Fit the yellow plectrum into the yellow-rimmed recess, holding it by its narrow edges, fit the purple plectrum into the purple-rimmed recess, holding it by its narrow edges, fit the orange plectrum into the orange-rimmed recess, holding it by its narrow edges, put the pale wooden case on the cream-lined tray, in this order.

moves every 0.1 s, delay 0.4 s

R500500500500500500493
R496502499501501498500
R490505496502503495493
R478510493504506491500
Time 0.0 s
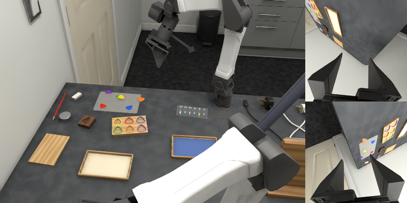C539 R508651489451582470487459409075 L477650317455570556475550417075

R465515488506509488493
R454520484509512487500
R447523481511515487493
R444524480513517490500
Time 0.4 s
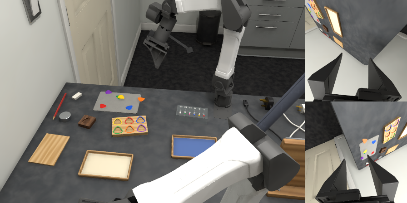C539 R505653488455585473482462409061 L477650317455570556475550417075

R445523480514518493493
R450522481514517497500
R455521482513515500500
R464518485510512501500
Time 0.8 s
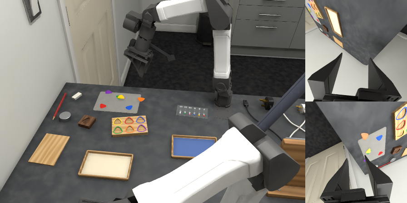C539 R486661481466594492461479410047 L477650317455570556475550417075

R476512490507508502500
R486507494
R493503497502502501500
hold
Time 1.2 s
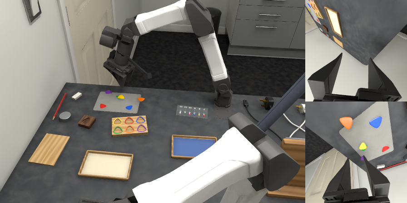C539 R469668475468594514444494417040 L477650317455570556475550417075

hold
hold
R499504500500502500500
R499508499500503501500
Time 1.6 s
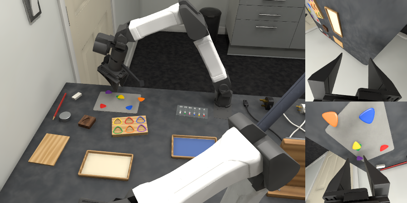C539 R466670473468593518441496419040 L477650317455570556475550417075

R498513498500504501500
R498515497500504502500
R498513498
R499510499501503501500
R499506500501502501500
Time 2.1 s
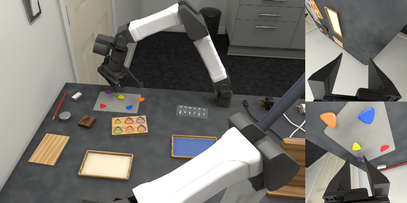C539 R466672472468593519439495421040 L477650317455570556475550417075

hold
hold
hold
hold
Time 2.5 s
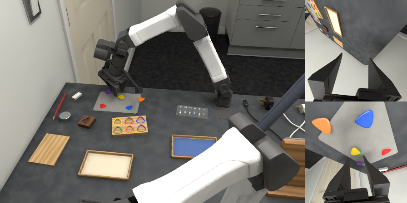C539 R466676472467592520437494422040 L477650317455570556475550417075

R500505499500499500500
R501509497500498500500
R501510497
R501509498
R500507499
hold
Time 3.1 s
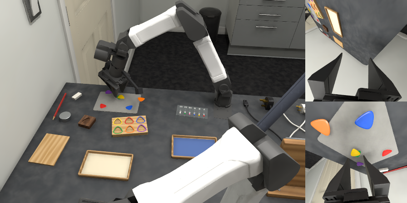C539 R466677471467592520438495422040 L477650317455570556475550417075

hold
hold
hold
R500506499500500500497
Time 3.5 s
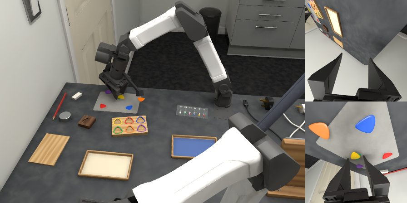C539 R466679471467592520438494422040 L477650317455570556475550417075

hold
R500506500500499499497
hold
R501506500500500499497
hold
R501506500500500499497
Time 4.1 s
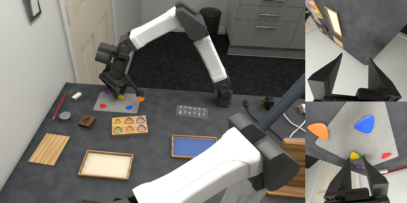C539 R466679471466592519438494422035 L477650317455570556475550417075

hold
R501506500500500499497
hold
R501506500500500499497
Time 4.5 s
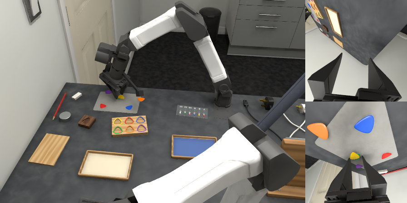C539 R466679471466592519438494422030 L477650317455570556475550417075

hold
R501506500500500499497
hold
hold
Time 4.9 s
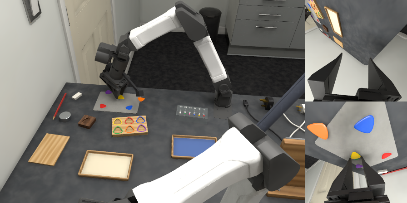C539 R466679471466592519438494422026 L477650317455570556475550417075

R501506500500500499496
R501506500500500499509
hold
hold
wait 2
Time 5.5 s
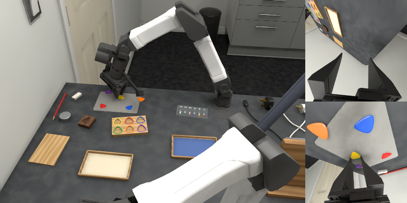C539 R466679471466592520438494422025 L477650317455570556475550417075

R500499498500499500500
R499494498
R499491499
R499490499
R500493499
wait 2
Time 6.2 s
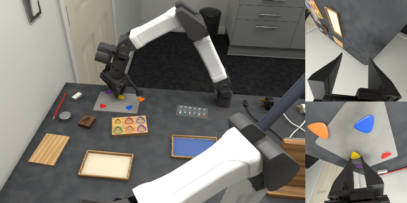C539 R466677471466592519439494421025 L477650317455570556475550417075

hold
R500495498500498500500
R500492497500496499500
R501489492499488497500
R502488486499480495500
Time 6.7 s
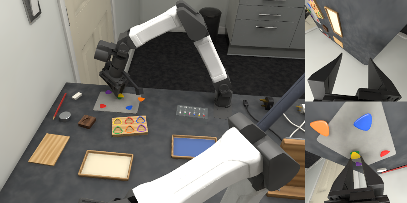C539 R466676470466592519439494421025 L477650317455570556475550417075

R503491479498470494500
R505494475498464493500
R505496473497460494500
R505498472497459495500
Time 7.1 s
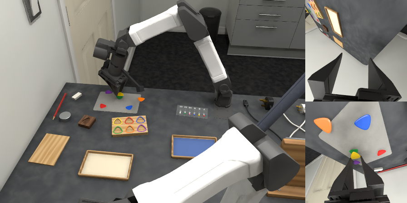C539 R466672468466593514449495414025 L477650317455570556475550417075

R504499472496459497500
R504500473495459498500
R505499473495459499500
R505499473494459501500
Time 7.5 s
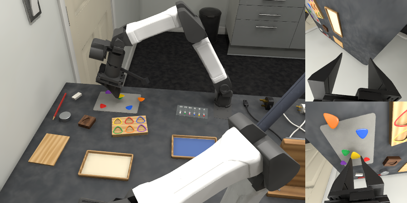C539 R467670458471596496496494400025 L477650317455570556475550417075

R504500472493460503500
R504502472492460504500
R504502472491460506500
R504502472491461507500
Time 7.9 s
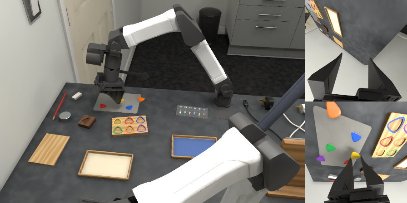C539 R469670448479595477546489412025 L477650317455570556475550417075

R504502472490461509500
R505503472489462509500
R505504474488465510500
R505505476489470509500
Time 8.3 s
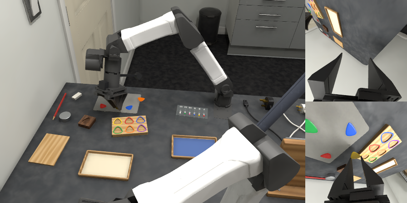C539 R470670438489590459584486447025 L477650317455570556475550417075

R503505483492479507500
R502505489495488504500
R501504495497494502500
hold
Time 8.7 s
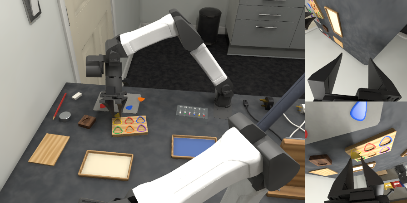C539 R471671429500583444599494491025 L477650317455570556475550417075

R500501498
R500501498
hold
hold
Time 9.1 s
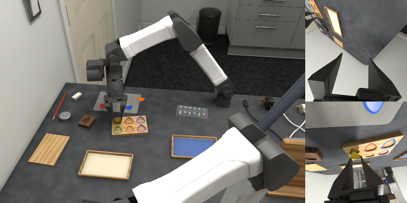C539 R472673426503580441600498502025 L477650317455570556475550417075

R500503500500501500500
R499505500501501499500
R499506501
R499507502502501500500
R499505503
R498504505
hold
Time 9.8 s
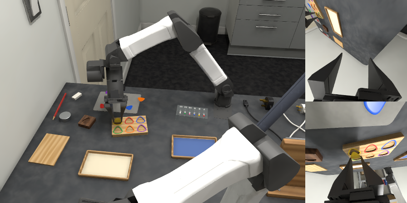C539 R472674426503581441600497502025 L477650317455570556475550417075

hold
hold
hold
hold
R499501502
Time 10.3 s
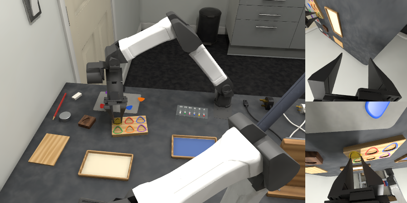C539 R471675427503581442600497501025 L477650317455570556475550417075

R499502503501499501500
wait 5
R499502502501500500510
R499502502501500500507
hold
hold
hold
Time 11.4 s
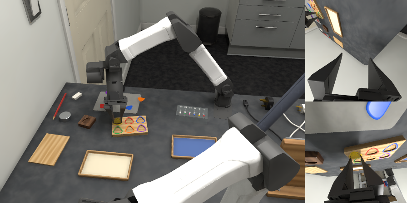C539 R471675428503581442600498501025 L477650317455570556475550417075

hold
R499498502501501499500
R499494504501504498512
R499491508502510494500
R498491512504517490500
R497492515506525486500
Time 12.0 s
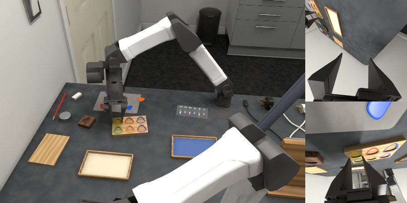C539 R471675428503581442600497501032 L477650317455570556475550417075

R496495518507531483500
R496497520507535481500
R495498520506536482500
R495498520506536482500
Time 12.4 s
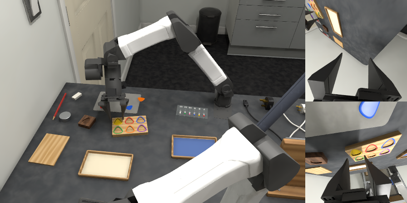C539 R470672430501583444598490486044 L477650317455570556475550417075

R495499520506536483500
R494500521506537483500
R494500521506537484500
R495500520505537484500
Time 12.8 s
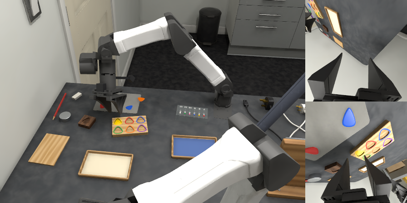C539 R468670437497587451578472444044 L477650317455570556475550417075

R495500520505538485500
R495500521505538486500
R495500521505538486500
R494500521504538487500
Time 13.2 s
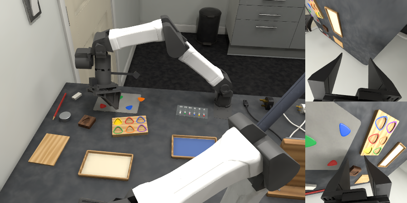C539 R466670445494591460538465414044 L477650317455570556475550417075

R493501521504539488500
R494502521504539488500
R494503522505539489500
R494502522505539490500
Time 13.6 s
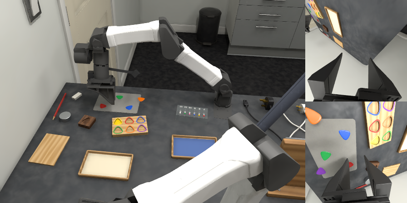C539 R463669452493595468486468406044 L477650317455570556475550417075

R495501522505540491500
R495501522504540491500
R494501522504540492500
R493501523504540494500
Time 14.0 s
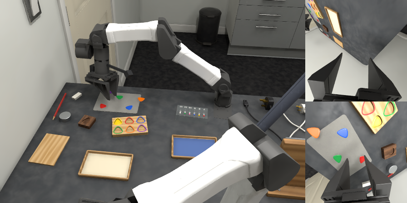C539 R461670460493597477439477424044 L477650317455570556475550417075

R494502523505540494500
R494505523505539495500
R494507523505539496500
R494509521505537497500
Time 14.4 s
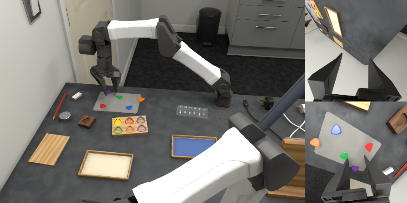C539 R459671468494599485407489464044 L477650317455570556475550417075

R495510518505533497500
R496509513503524498500
R497506508502514500500
R498503504501507501500
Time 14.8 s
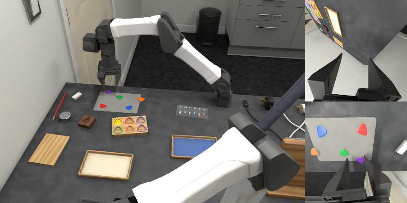C539 R457673476496600494401497513044 L477650317455570556475550417075

hold
R499500502501501500500
hold
hold
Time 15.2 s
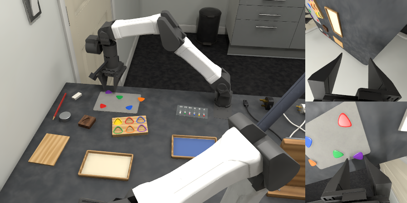C539 R456676480497600498408498539044 L477650317455570556475550417075

R500500501
hold
hold
R499506499
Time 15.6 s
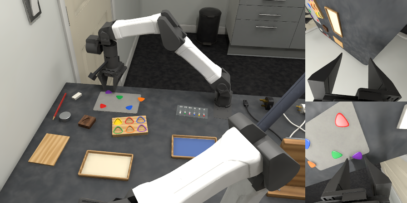C539 R455676480497600499408497540044 L477650317455570556475550417075

R498511498500500499500
R498512499
R499510500
R499507500
hold
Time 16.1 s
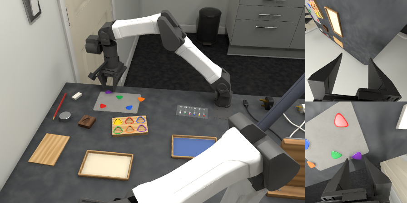C539 R455678480497600499408498540044 L477650317455570556475550417075

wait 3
R499505500500500500497
hold
hold
R500505500501500500497
hold
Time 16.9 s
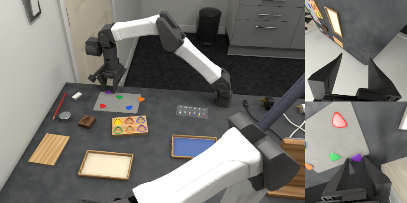C539 R455679480497600498408498540044 L477650317455570556475550417075

R499506500500500500497
hold
R498505501501500500497
hold
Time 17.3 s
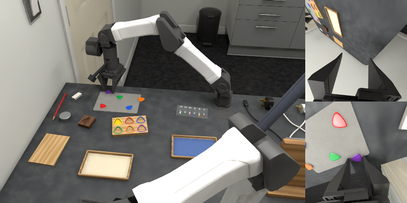C539 R455679480497600498408498540039 L477650317455570556475550417075

R498505501501500500497
hold
R498505501501500500497
hold
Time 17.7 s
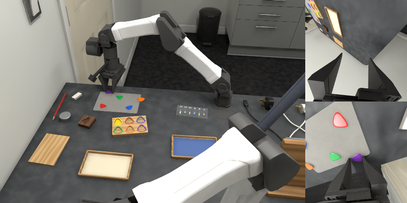C539 R455679480497600498408498540033 L477650317455570556475550417075

hold
hold
hold
R500498499500499500500
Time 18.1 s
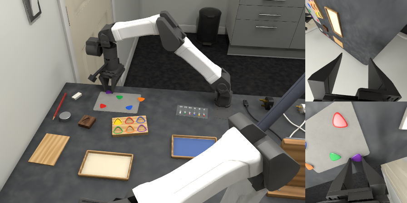C539 R455679480497600498408498540029 L477650317455570556475550417075

R502491497500495500500
R508483489501488500500
R513479480501480500500
R518480470502471501500
R521486464502464502500
R523492460502460502500
R525495458502459502500
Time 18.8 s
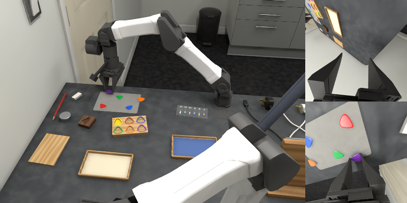C539 R457674476497600498404498527029 L477650317455570556475550417075

R525498458502460502500
R525499459502460502500
R525499461502460502500
R526498461502459502500
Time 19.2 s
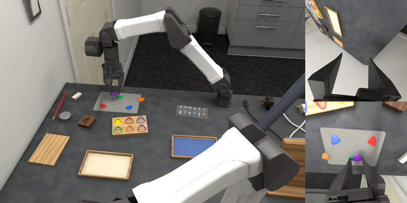C539 R466670461496600498402496480029 L477650317455570556475550417075

R526500460502459502500
R525502460502460502500
R525502460502460503500
R525503462502460503500
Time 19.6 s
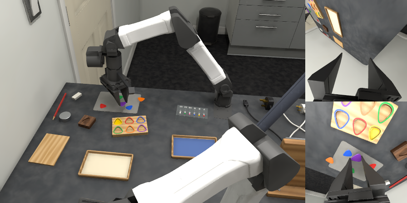C539 R475670446495600498426495433029 L477650317455570556475550417075

R524505465502462502500
R521508469502467502500
R515508477502476502500
R509507486501485502500
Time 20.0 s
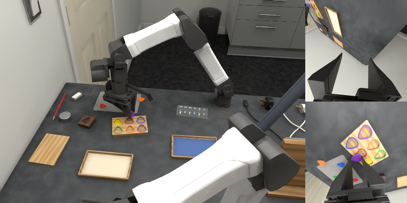C539 R485671431494600497468495405029 L477650317455570556475550417075

R504504494501493501500
R501502498
hold
hold
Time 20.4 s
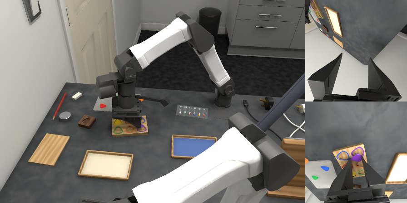C539 R491674421493600496501497400029 L477650317455570556475550417075

hold
R501502500500499500500
R502503500499499499500
R503505501
R503504500500499499500
R502503500
hold
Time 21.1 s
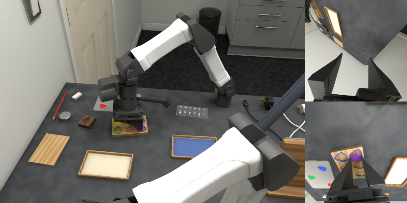C539 R492675421494600497503497400029 L477650317455570556475550417075

hold
hold
hold
R500501500499499500507
hold
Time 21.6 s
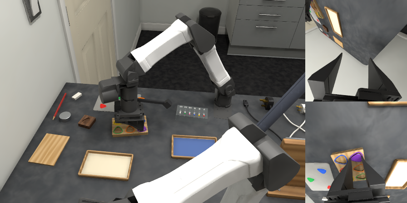C539 R493676421495600496504497400029 L477650317455570556475550417075

hold
R500500500500500500500
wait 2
R499496502
R499492508499498501500
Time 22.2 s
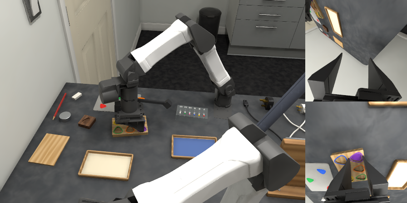C539 R493676421495600496504496400036 L477650317455570556475550417075

R498488521498495504500
R497486535497491507500
R495487550496487511500
R494491559497484515500
R494497565499483517500
R494502565501484517500
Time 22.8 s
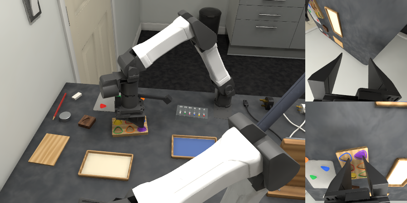C539 R492673428491599494509495401036 L477650317455570556475550417075

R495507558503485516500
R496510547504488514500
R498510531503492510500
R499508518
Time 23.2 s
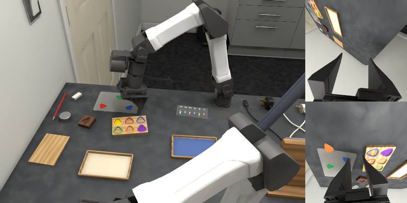C539 R490671452474596489530497405036 L477650317455570556475550417075

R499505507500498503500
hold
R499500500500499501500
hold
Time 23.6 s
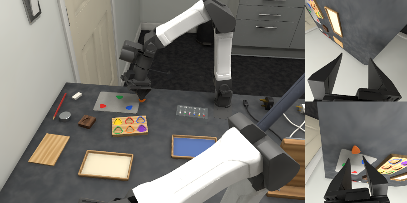C539 R489675465462592489541506409036 L477650317455570556475550417075

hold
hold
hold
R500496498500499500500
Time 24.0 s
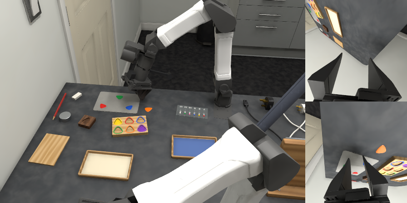C539 R489675466462592489541506409036 L477650317455570556475550417075

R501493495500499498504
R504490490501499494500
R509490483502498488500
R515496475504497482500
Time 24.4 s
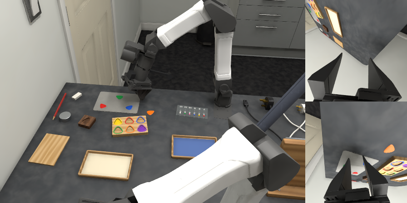C539 R489675466462592489541506409036 L477650317455570556475550417075

R519502470506496478500
R519510471507496479500
R515515477506496483500
R510514485504498490500
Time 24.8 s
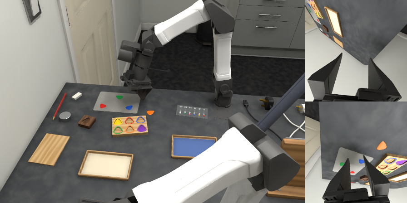C539 R492672460474596490544503410040 L477650317455570556475550417075

R505511492503499495500
hold
R501503500
hold
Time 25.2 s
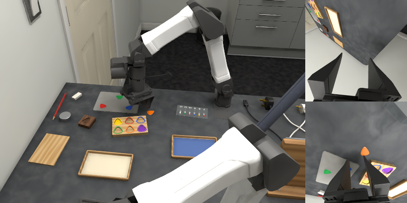C539 R497676451496600496549499413040 L477650317455570556475550417075

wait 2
R503500497500499499500
R506499493500498499500
R508499491501497499500
R508499490501497499500
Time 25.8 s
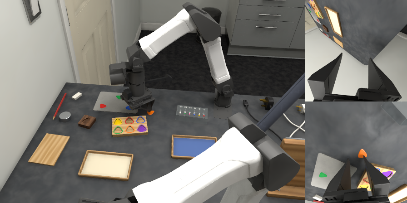C539 R498678450498600497550499413040 L477650317455570556475550417075

hold
R503500497500499500500
hold
hold
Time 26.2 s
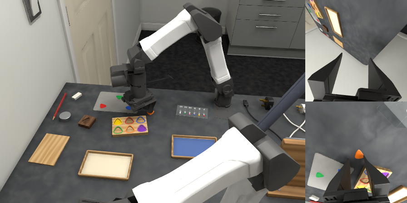C539 R500678447499600498553499415040 L477650317455570556475550417075

hold
R499503499
R499508497499500501500
R499510497
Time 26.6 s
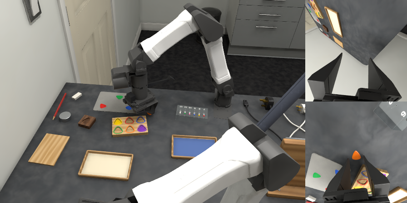C539 R501678446499600498554499416040 L477650317455570556475550417075

R500509499
hold
hold
hold
R500503499
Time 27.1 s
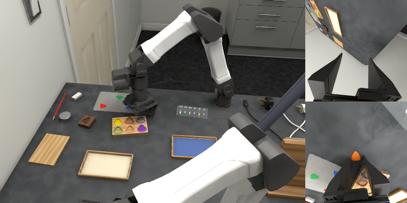C539 R501680445498600497554499416040 L477650317455570556475550417075

hold
hold
R500503499500501500497
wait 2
R500503500500500500497
hold
R500503500500501500497
hold
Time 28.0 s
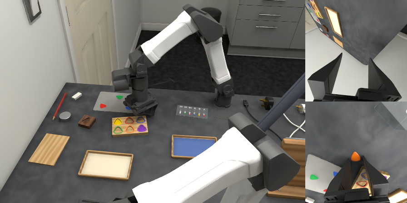C539 R501681445498600497554499416037 L477650317455570556475550417075

R500503499500500500497
hold
R499503500500501500497
hold
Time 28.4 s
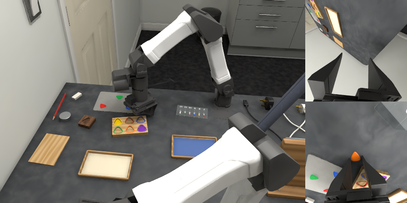C539 R501681445498600497554498416033 L477650317455570556475550417075

R499503499500500500497
hold
R499503500500500500497
hold
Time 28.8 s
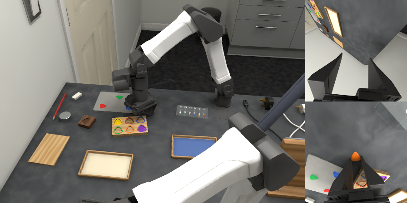C539 R501681445499600497554498416027 L477650317455570556475550417075

hold
R499503499500500500496
R499503500500500500509
R499503500
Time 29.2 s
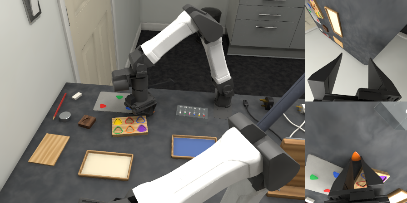C539 R501681445499600497554498416025 L477650317455570556475550417075

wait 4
R499497499
R499491499
R498485497499498500500
R497481495499494501500
R493482489498486501500
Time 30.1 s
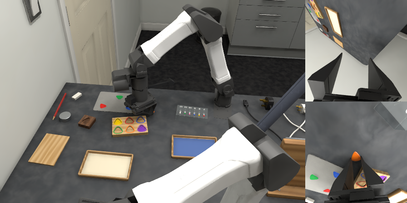C539 R501680445499600497554498416025 L477650317455570556475550417075

R490484482498479501500
R486487475497472501500
R484491471496466501500
R482496469496463501500
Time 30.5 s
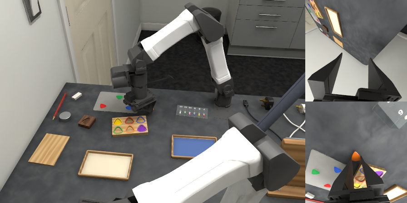C539 R500674443498600496560498420025 L477650317455570556475550417075

R482500469496463501500
R482503469496463502500
R482505469495463502500
R484507471495467503500
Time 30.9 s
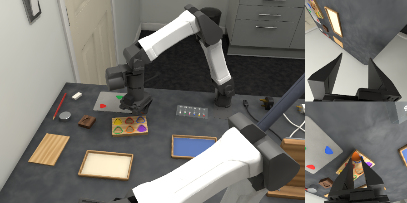C539 R494671433499600491587497450025 L477650317455570556475550417075

R487508474496472503500
R491508482497480502500
R495506489498488501500
R498504494499494500500
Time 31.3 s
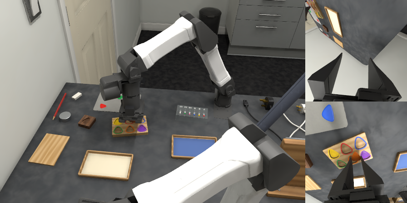C539 R487672422500599486600499494025 L477650317455570556475550417075

hold
hold
hold
hold
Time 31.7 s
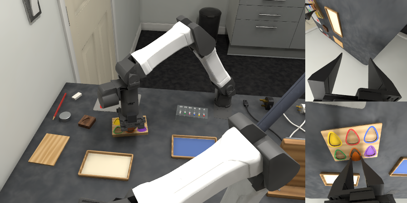C539 R484674417502599484599501513025 L477650317455570556475550417075

R499503501500499500500
R498506503501499500500
R499506504
R499505505
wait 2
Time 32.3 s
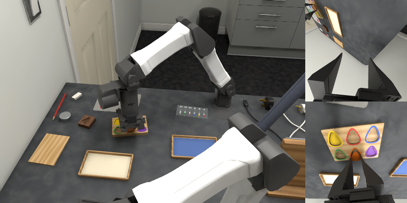C539 R484675418502599484599501513025 L477650317455570556475550417075

hold
hold
hold
R499501501501500500510
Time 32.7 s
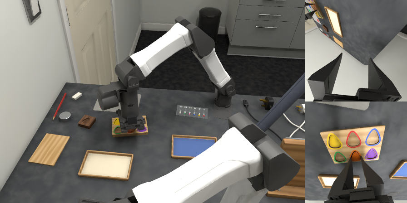C539 R484676419502599484599500514025 L477650317455570556475550417075

R499501501501500500507
hold
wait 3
R499496501500501500500
R500492500500504501530
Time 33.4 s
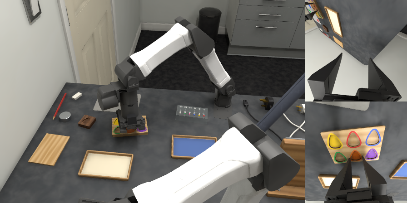C539 R484676419502599485599500514032 L477650317455570556475550417075

R500491499501511502500
R500491500500519504500
R499494500499528507500
R499497500498534509500
R498498501496538509500
R497498503494539509500
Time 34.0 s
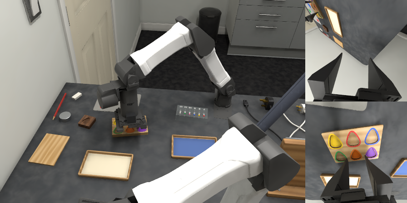C539 R484674419499599485600501505062 L477650317455570556475550417075

R497497502493539509500
R497497503491539509500
R497498503490538510500
R497498503488538510500
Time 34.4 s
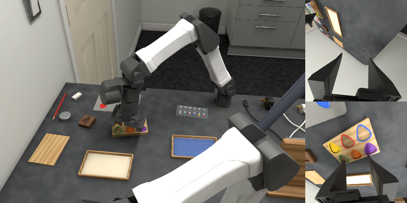C539 R484673419483597486592510462062 L477650317455570556475550417075

R497498502486537510500
R497498502485536510500
R498499502485533509500
R498499502486529508500
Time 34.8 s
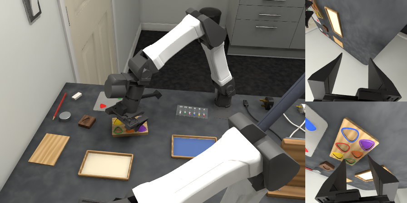C539 R483673420465593487561512422062 L477650317455570556475550417075

R498500502489520506500
R498500501493513504500
hold
R498499501499503502500
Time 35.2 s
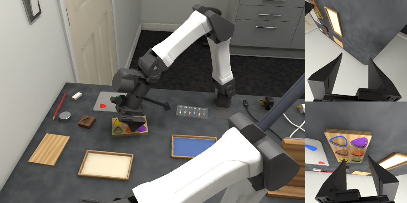C539 R482672421450586490520500402062 L477650317455570556475550417075

hold
hold
R499499500
hold
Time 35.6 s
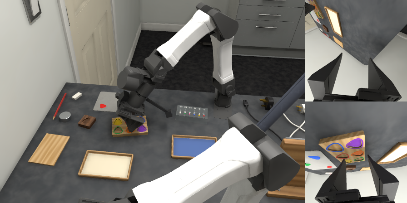C539 R482673421445583491506493400062 L477650317455570556475550417075

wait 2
R498502499
R498505498
R498508499500501500500
R499508499
R499507499
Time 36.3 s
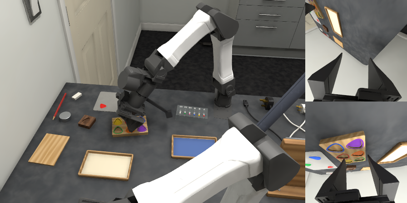C539 R482673421445583491506493400062 L477650317455570556475550417075

R499505500
hold
hold
hold
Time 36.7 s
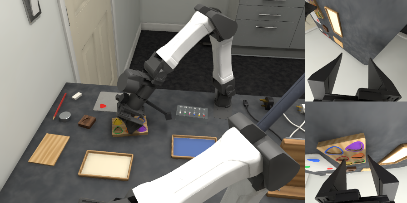C539 R482675420445583491506493400062 L477650317455570556475550417075

R499501500500501501460
R499501500500501501460
R500501500499501500460
R501501500500500500490
R501501499500500500490
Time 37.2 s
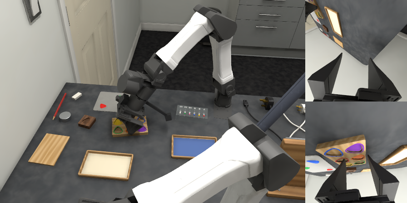C539 R482676420445583491506493400061 L477650317455570556475550417075

R501501500500500499490
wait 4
R499496500500501500500
R498491499
R496484493500502500500
R493480485
R488479473500503501500
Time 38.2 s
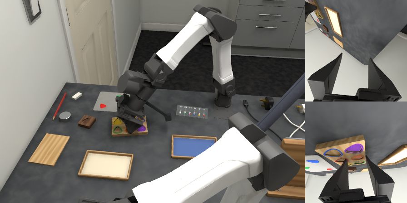C539 R482676420444582491505493400051 L477650317455570556475550417075

R484483464500505500500
R482487456500506500500
R481492452500506500500
R483497454500506500500
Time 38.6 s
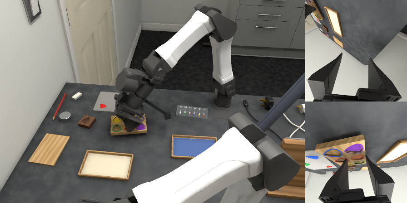C539 R480670417445583492504493400051 L477650317455570556475550417075

R485500459500505500500
R489501470500504501500
R492501481
R496500491
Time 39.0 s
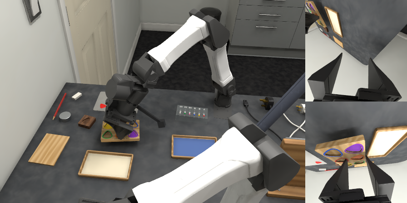C539 R474666400444583495497492400051 L477650317455570556475550417075

R497500497501501500500
hold
hold
hold
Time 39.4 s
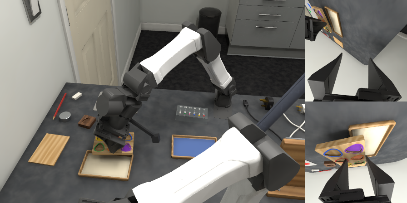C539 R470666390444583497493491401051 L477650317455570556475550417075

R496500494
R493502487
R491504480500502501500
R491505476
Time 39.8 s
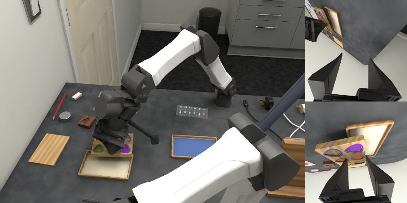C539 R470667389445583497493492401051 L477650317455570556475550417075

R493505477
R494505480
R496505486
R496506490
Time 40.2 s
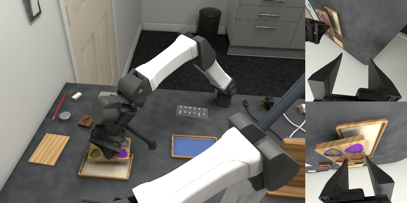C539 R468668382444583497492492401051 L477650317455570556475550417075

R497507495
R498508498
R499507500
R498505500
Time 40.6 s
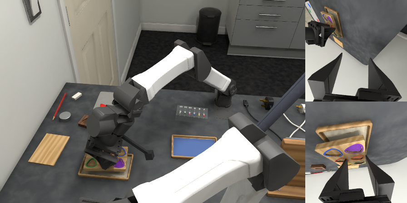C539 R466670376444583497492492401051 L477650317455570556475550417075

hold
R499502499
hold
hold
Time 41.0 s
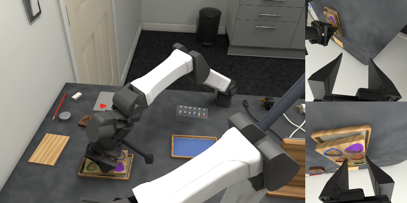C539 R466672376445583498492492401051 L477650317455570556475550417075

R498502499499501501510
hold
hold
hold
R501500500
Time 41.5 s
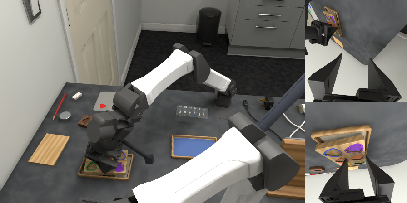C539 R466672376444583498492492401053 L477650317455570556475550417075

R502496501500501499500
R502492502
R501487502500500500500
R501487504499500502500
R500486506497500505500
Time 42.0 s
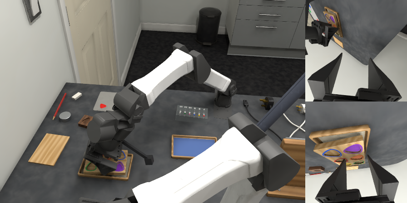C539 R466672376444583498492492401061 L477650317455570556475550417075

R501485508495500508500
R501483511494501510500
R503480514492501513500
R504478516490501515500
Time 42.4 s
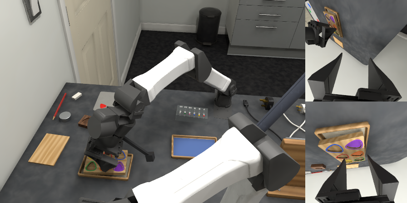C539 R467668377442582497492491401061 L477650317455570556475550417075

R505475517489501517500
R507472519487502519500
R508469521486503521500
R509468522485503522500
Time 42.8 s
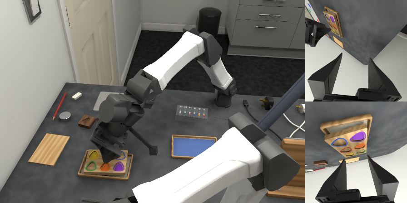C539 R468661381431572490493479402061 L477650317455570556475550417075

R509466523484503523500
R510466523484503523500
R509469520486503520500
R507477516490502515500
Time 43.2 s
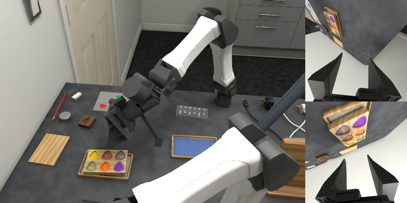C539 R471651389415549481498461408061 L477650317455570556475550417075

R505486511494501509500
R502493506
R501496502499501502500
R500498501
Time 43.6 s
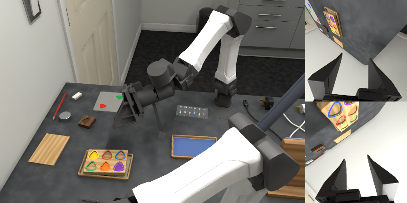C539 R474640396405523477507445417061 L477650317455570556475550417075

hold
hold
hold
hold
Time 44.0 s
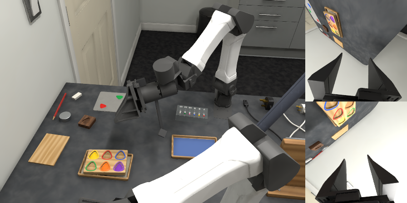C539 R475639397405519477508443418061 L477650317455570556475550417075

hold
hold
hold
hold
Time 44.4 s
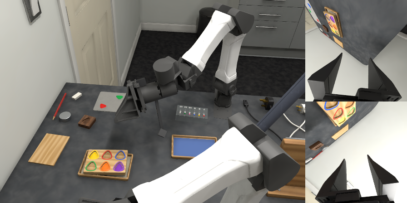C539 R475639397405519477508443418061 L477650317455570556475550417075

hold
hold
hold
hold
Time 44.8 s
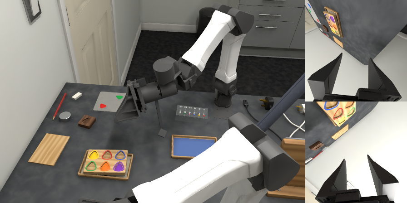C539 R475639397405519477508443418061 L477650317455570556475550417075

done
